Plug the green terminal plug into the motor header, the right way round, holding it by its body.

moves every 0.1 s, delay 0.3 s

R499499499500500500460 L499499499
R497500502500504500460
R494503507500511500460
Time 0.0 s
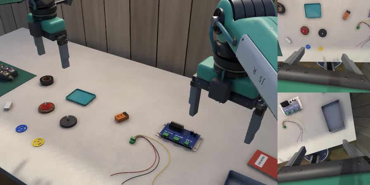C535 R538594354499600500575500433110e543551262 L436599432500600500574500433110e347562452

R490505512500517500460
R488507516500522500461
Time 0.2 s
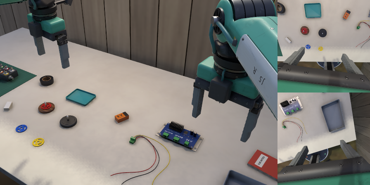C535 R538594355499600500574500433085e543551262 L436598432500600500574500433110e347562452

R486509519500526500500
R484510521501530500500
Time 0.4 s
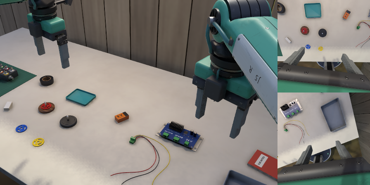C535 R536596357499600500564500423070e543551265 L436598432500600500574500433110e347562452

R482511523501534499500e498497526
R481514525501537500500e497497529
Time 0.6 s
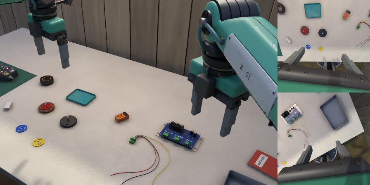C535 R534597361499600500551500414070e543551267 L436598432500600500574500433110e347562452

R480516527501539500500e496499532
R480518527500541500500
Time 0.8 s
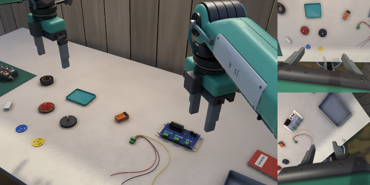C535 R530600366499600500530500405040e543551272 L436598432500600500574500433110e347562452

R480520527500543500500
R480522527501544500500
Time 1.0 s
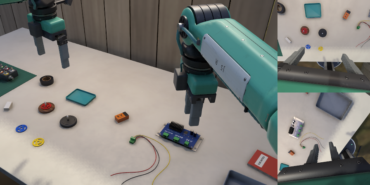C535 R525604373500600500493500400031e542550281 L436598432500600500574500433110e347562452

R480523527501544500500
R481525526501544500500e491505533
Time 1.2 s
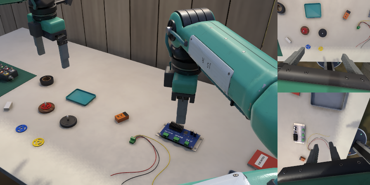C535 R521609380500600500461499408031e541551288 L436598432500600500574500433110e347562452

R482525525501542499500
R483526523501542499500
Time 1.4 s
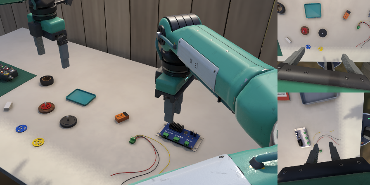C535 R517613384500600500439500421031e540552292 L436598432500600500574500433110e347562452

R484527521501540500500
R485527520501538500500
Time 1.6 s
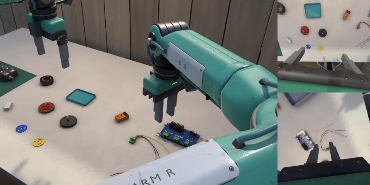C535 R514619390500600500417500445031e538553299 L436598432500600500574500433110e347562452

R487525517501536500500
R488524515501533500500
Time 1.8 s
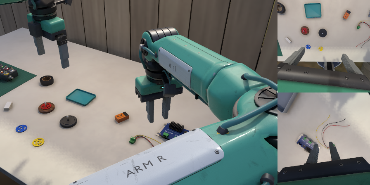C535 R509627397500600500402500481031e535556308 L436598432500600500574500433110e347562452

R490523513501529500500
R492520511501524500500e491508517
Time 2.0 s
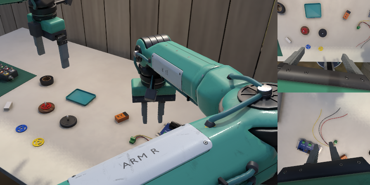C535 R507631400500600500400500502031e534557311 L436598432500600500574500433110e347562452

R493517508500519500500e492507514
R495513506500513500500
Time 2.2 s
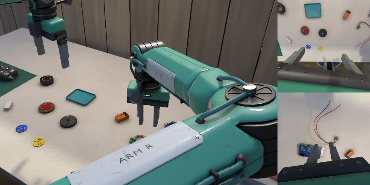C535 R504637404500600500403500526031e532560316 L436598432500600500574500433110e347562452

R497508503501507500500
R499503500
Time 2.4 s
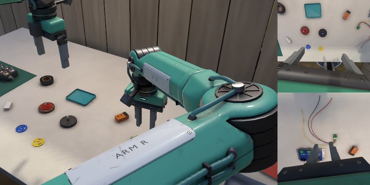C535 R502642407500600500411500545031e530563320 L436598432500600500574500433110e347562452

R499500499
hold
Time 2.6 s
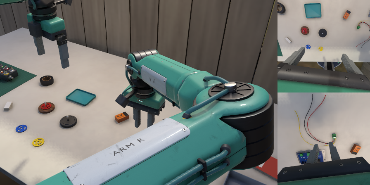C535 R502644408500600500413500550031e529564322 L436599433500600500574500433110e347562452

hold
hold
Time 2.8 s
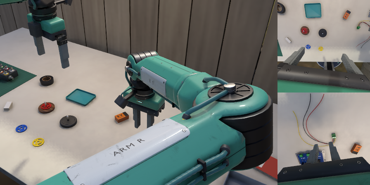C535 R502645408500600500414500550031e529564322 L436599432500600500574500433110e347562452

hold
R500498498
R500498497
R500498498
hold
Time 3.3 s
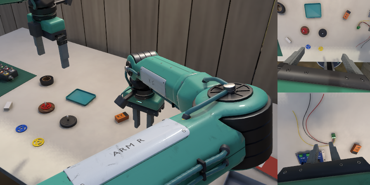C535 R501645408500600500414500550031e529564322 L436598433500600500574500433110e347562452

hold
R496503503
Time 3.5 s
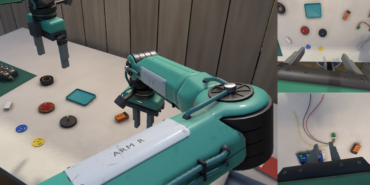C535 R501644407500600500414500550031e529564321 L436598432500600500574500433110e347562452

R492507508
R489511513
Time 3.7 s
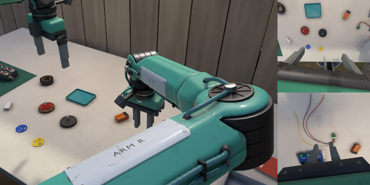C535 R502644408500600500414500550031e529564321 L436598432500600500574500433110e347562452

R488514515
R489518513
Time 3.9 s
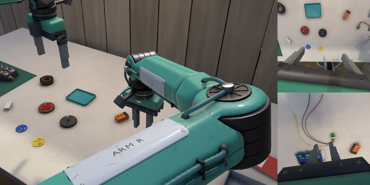C535 R500645409500600500414500550031e529564322 L436598432500600500574500433110e347562452

R491521510
R495519505
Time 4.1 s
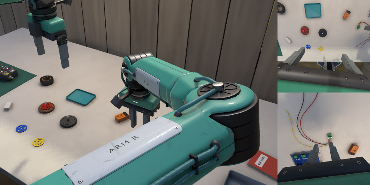C535 R498648412500600500414500550031e527566326 L436598432500600500574500433110e347562452

R498515501
R500508499
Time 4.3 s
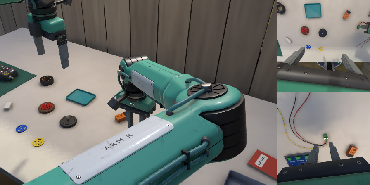C535 R496653415500600500414500550031e524569329 L436599433500600500574500433110e347562452

hold
hold
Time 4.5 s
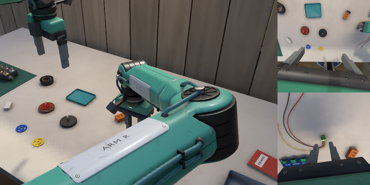C535 R495657416500600500414500550031e522572331 L436599433500600500574500433110e347562452

hold
R500506499499501500500
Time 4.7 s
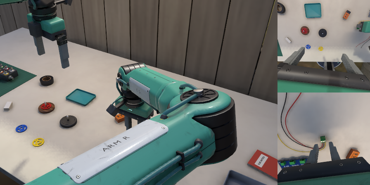C535 R495658416500600500414500550031e522573332 L436598432500600500574500433110e347562452

R499512499
R499512498
R500507499
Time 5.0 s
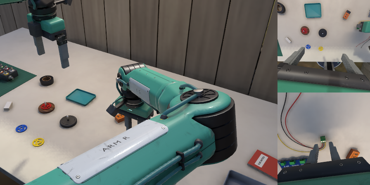C535 R495658416500600500414500550031e522573332 L436598432500600500574500433110e347562452

R500503499
hold
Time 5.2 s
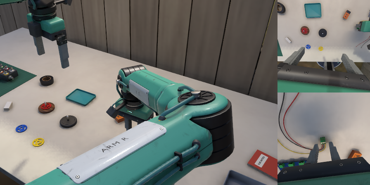C535 R495662416500600499414500551031e521576333 L436599433500600500574500433110e347562452

hold
R500499499500500500469
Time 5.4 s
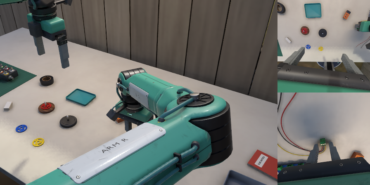C535 R495663416500600499414500551031e521576333 L436599433500600500574500433110e347562452

hold
hold
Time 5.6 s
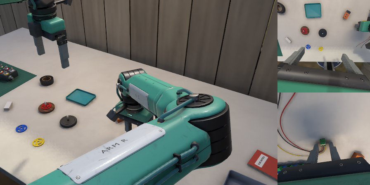C535 R495664416500600499414500551031e521576333 L436598432500600500574500433110e347562452

hold
hold
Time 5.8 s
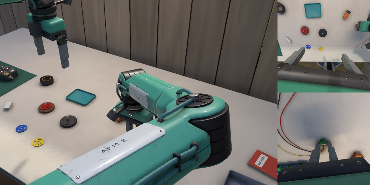C535 R495664417500600499414501551014e521576333 L436598433500600500574500433110e347562452

hold
R500498498
R500496498500499500500
R500495499500493500500
R500494499500486500500
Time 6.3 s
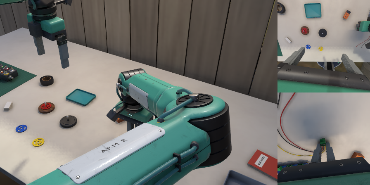C535 R495664417500600499414501551014e521576333 L436598433500600500574500433110e347562452

R500493498500480500500
R500493498500475500500
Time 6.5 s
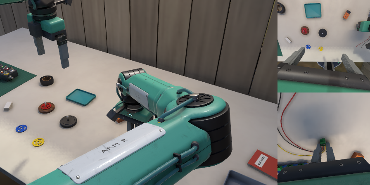C535 R495663416500600499414501550014e521576333 L436599433500600500574500433110e347562452

R500493498500471500500
R501492498500467500500
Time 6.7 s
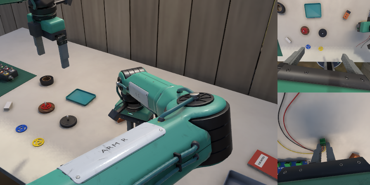C535 R495662416500600499409501541014e521576333 L436598433500600500574500433110e347562452

R502491498500463500500
R502491498500460500500
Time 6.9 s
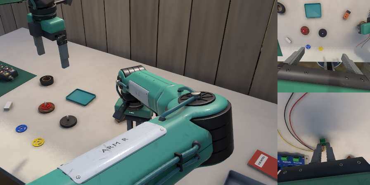C535 R495661416500600499403501523014e521575332 L436598433500600500574500433110e347562452

R502491498500458500500
R503491498500456500500
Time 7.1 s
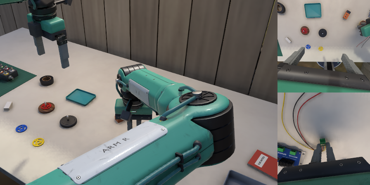C535 R495659416501600499400501498014e522574332 L436598433500600500574500433110e347562452

R504492497500455501500e502496498
R505493496499454501500
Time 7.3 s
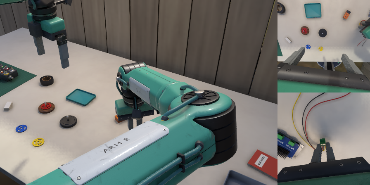C535 R495657416501600500408501460014e523573331 L436598433500600500574500433110e347562452

R506494495500453500500
R506495495500454500500
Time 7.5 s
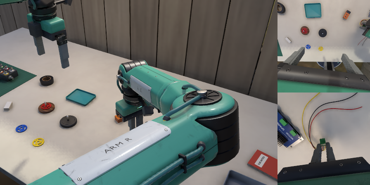C535 R496656416501600500422501438014e523573330 L436598433500600500574500433110e347562452

R507497495500455500500
R507498495499456500500
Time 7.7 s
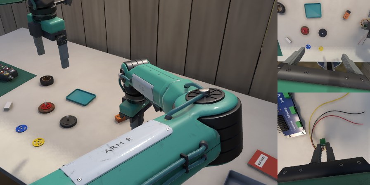C535 R497654415500600500456500410014e524572329 L436599433500600500574500433110e347562452

R507500495499458500500
R506500495500461500500
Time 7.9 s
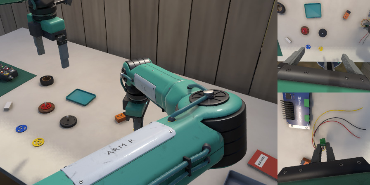C535 R498653414500600500481500402014e525572328 L436598433500600500574500433110e347562452

R506501496500464500500
R505501496500467500500
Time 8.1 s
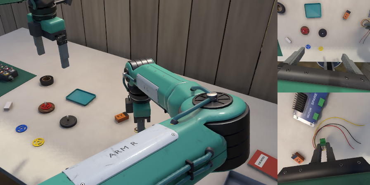C535 R500653413500600500523500403014e526572327 L436598432500600500574500433110e347562452

R504502496500471500500
R503502497500476500500
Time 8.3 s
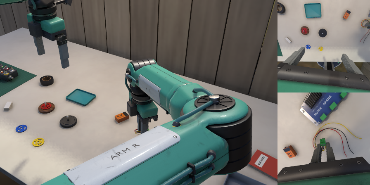C535 R501653413500600500544500410014e526573326 L436599433500600500574500433110e347562452

R503501497500483500500
R502501498500490500500
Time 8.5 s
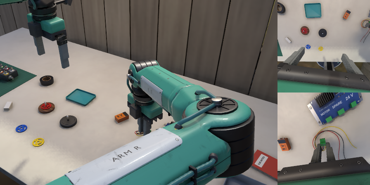C535 R503654412500600500570500428014e527573325 L436598432500600500574500433110e347562452

R501500498500495500500
hold
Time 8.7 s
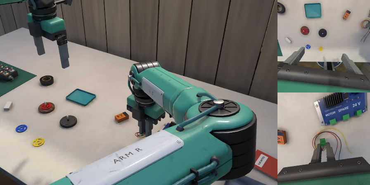C535 R503655412500600500581500441014e527574325 L436598432500600500574500433110e347562452

hold
R500499499
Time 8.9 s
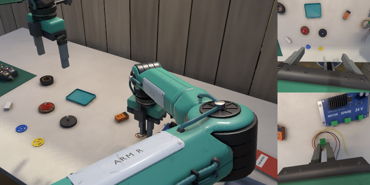C535 R504655411500600500584500445014e527574324 L436598432500600500574500433110e347562452

hold
hold
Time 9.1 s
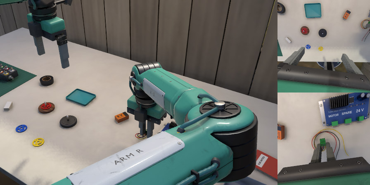C535 R504655411500600500584500446014e527574324 L436598432500600500574500433110e347562452

hold
R505502495
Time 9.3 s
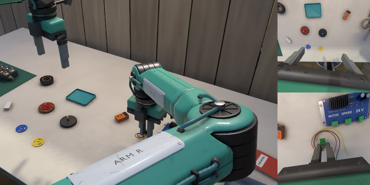C535 R504655411500600500584500446014e527574324 L436598432500600500574500433110e347562452

R511505492e503502496
R515509490e504502494
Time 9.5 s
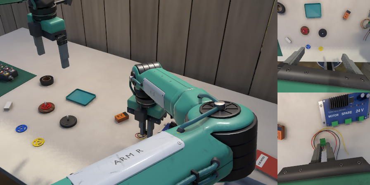C535 R504655411500600500584500446014e527574324 L436598432500600500574500433110e347562452

R517510490501500499500e505503491
R516509493e503507495
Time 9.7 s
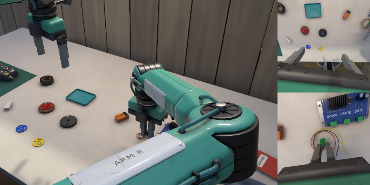C535 R506656410500600500584500446014e528574324 L436599433500600500574500433110e347562452

R514506498
R509503502
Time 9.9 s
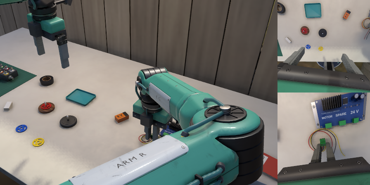C535 R510659408500600500584500446014e530574321 L436598432500600500574500433110e347562452

R505500504
R502499504
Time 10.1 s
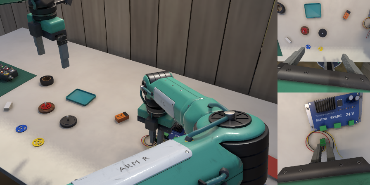C535 R513660408500600500584500446014e530576320 L436599432500600500574500433110e347562452

R502499503
hold
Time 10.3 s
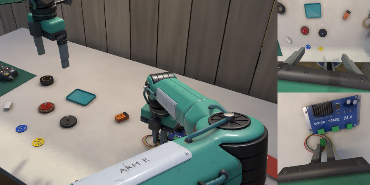C535 R514661408500600500584500446014e530576320 L436598432500600500574500433110e347562452

hold
R500499499
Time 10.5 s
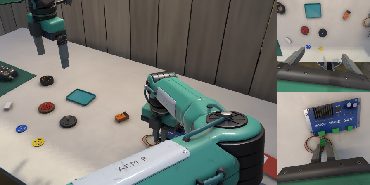C535 R515661410501600500584500446014e529576321 L436598432500600500574500433110e347562452

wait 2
R501499500
R503499501
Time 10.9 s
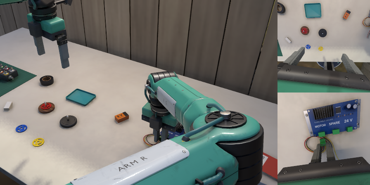C535 R515661410501600500584500446014e529576322 L436598432500600500574500433110e347562452

R502499502
R501499502
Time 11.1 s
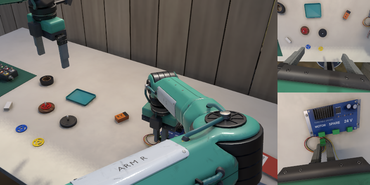C535 R515661410501600500584500446014e529576322 L436598432500600500574500433110e347562452

R501499501
R502499501
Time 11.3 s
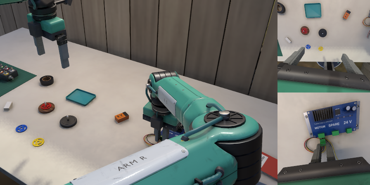C535 R516661411501600500584500446014e529577322 L436598432500600500574500433110e347562452

R502499502
R502499503
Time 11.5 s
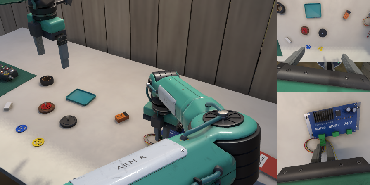C535 R516661411501600500584500446014e528577322 L436598432500600500574500433110e347562452

R503499503
R503499504
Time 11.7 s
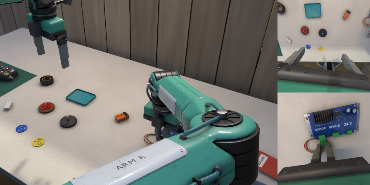C535 R517661411500600500584500446014e528577323 L436598432500600500574500433110e347562452

R504499505
R504499506
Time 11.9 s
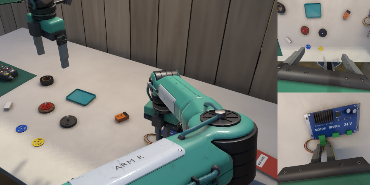C535 R517661412500600499584500446014e528577323 L436598432500600500574500433110e347562452

R505499506
R505500507
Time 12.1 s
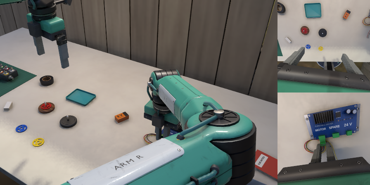C535 R517661412500600499584500446014e527577324 L436598432500600500574500433110e347562452

R505500507
R505499506
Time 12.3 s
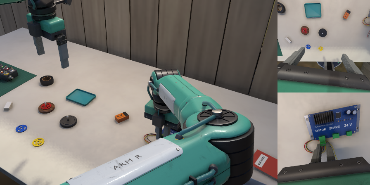C535 R517661412500600499584500446014e527577324 L436598432500600500574500433110e347562452

R504499506
R505499507
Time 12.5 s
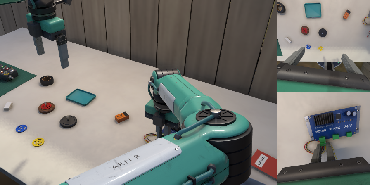C535 R517661413500600499584500446014e527578325 L436598432500600500574500433110e347562452

hold
R500500500500500500500
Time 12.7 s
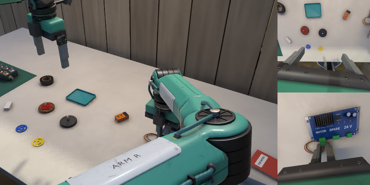C535 R518661413500600499584500446014e527578325 L436598432500600500574500433110e347562452

R500500500502500499500
hold
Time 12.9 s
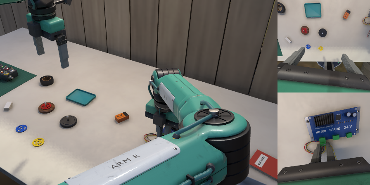C535 R518661413499600498584500446014e526578325 L436598432500600500574500433110e347562452

R500500501501500500500
hold
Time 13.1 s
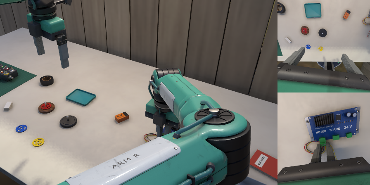C535 R518661413500600499584499446014e527578325 L436599433500600500574500433110e347562452

hold
R500499500502500499500
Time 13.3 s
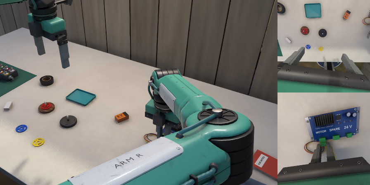C535 R518661413500600499584499446014e527578325 L436599432500600500574500433110e347562452

R500499499
R499499498
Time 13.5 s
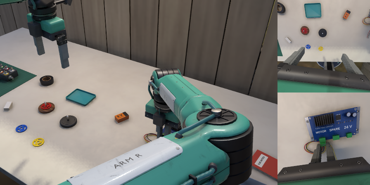C535 R518661413500600499584500446014e527578325 L436598432500600500574500433110e347562452

hold
hold
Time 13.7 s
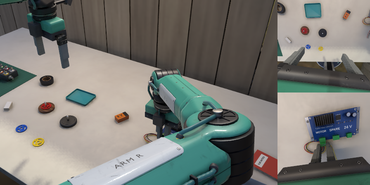C535 R518661413501600500584500446014e527577324 L436599432500600500574500433110e347562452

R499499497500500500518
hold
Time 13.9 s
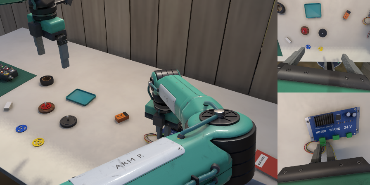C535 R518661413501600501584500446014e528577324 L436599433500600500574500433110e347562452

R499499498
hold
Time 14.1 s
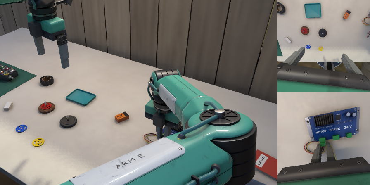C535 R518661413501600501584500446014e528577324 L436599433500600500574500433110e347562452

R500497499
R499487498
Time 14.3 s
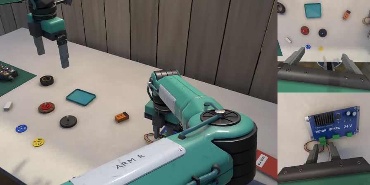C535 R517661413501600501584500446032e528577324 L436598432500600500574500433110e347562452

R498475496
R496465492
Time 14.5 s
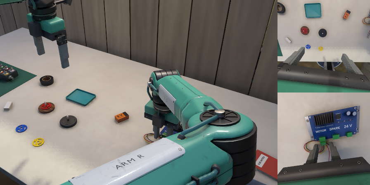C535 R517661413501600500584500446032e528577324 L436598432500600500574500433110e347562452

R494460489
R493465488
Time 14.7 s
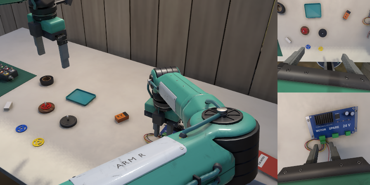C535 R517657412501600501584500446032e528576323 L436599433500600500574500433110e347562452

R493473489
R496485493
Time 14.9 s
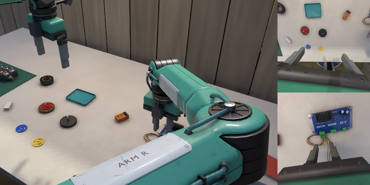C535 R516649411501600501584500446032e530572321 L436598432500600500574500433110e347562452

hold
hold
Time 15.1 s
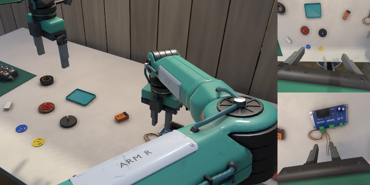C535 R515642408501600501584500446032e531567318 L436598432500600500574500433110e347562452

hold
hold
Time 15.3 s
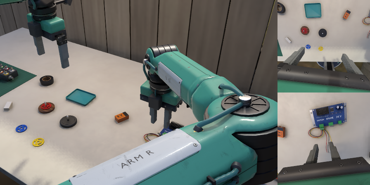C535 R514640407501600501584500446032e532565317 L436598432500600500574500433110e347562452

hold
hold
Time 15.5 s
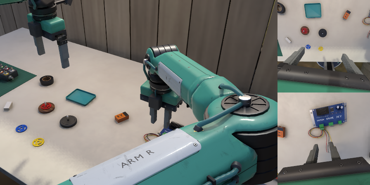C535 R514640407501600500584500446032e532565317 L436599433500600500574500433110e347562452

hold
hold
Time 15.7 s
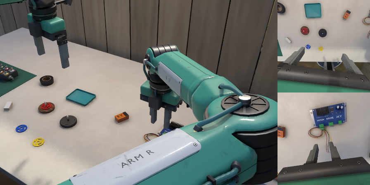C535 R514640407501600500584500446032e532565317 L436598432500600500574500433110e347562452

hold
hold
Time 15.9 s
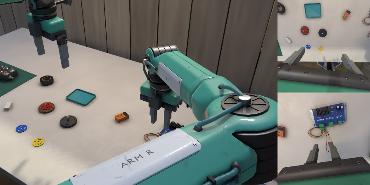C535 R514640407501600500584500446032e532565317 L436598432500600500574500433110e347562452

hold
hold
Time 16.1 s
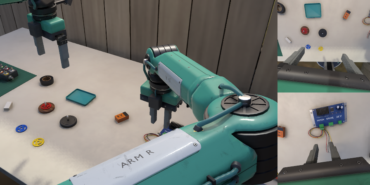C535 R514640407501600500584500446032e532565317 L436598432500600500574500433110e347562452

done
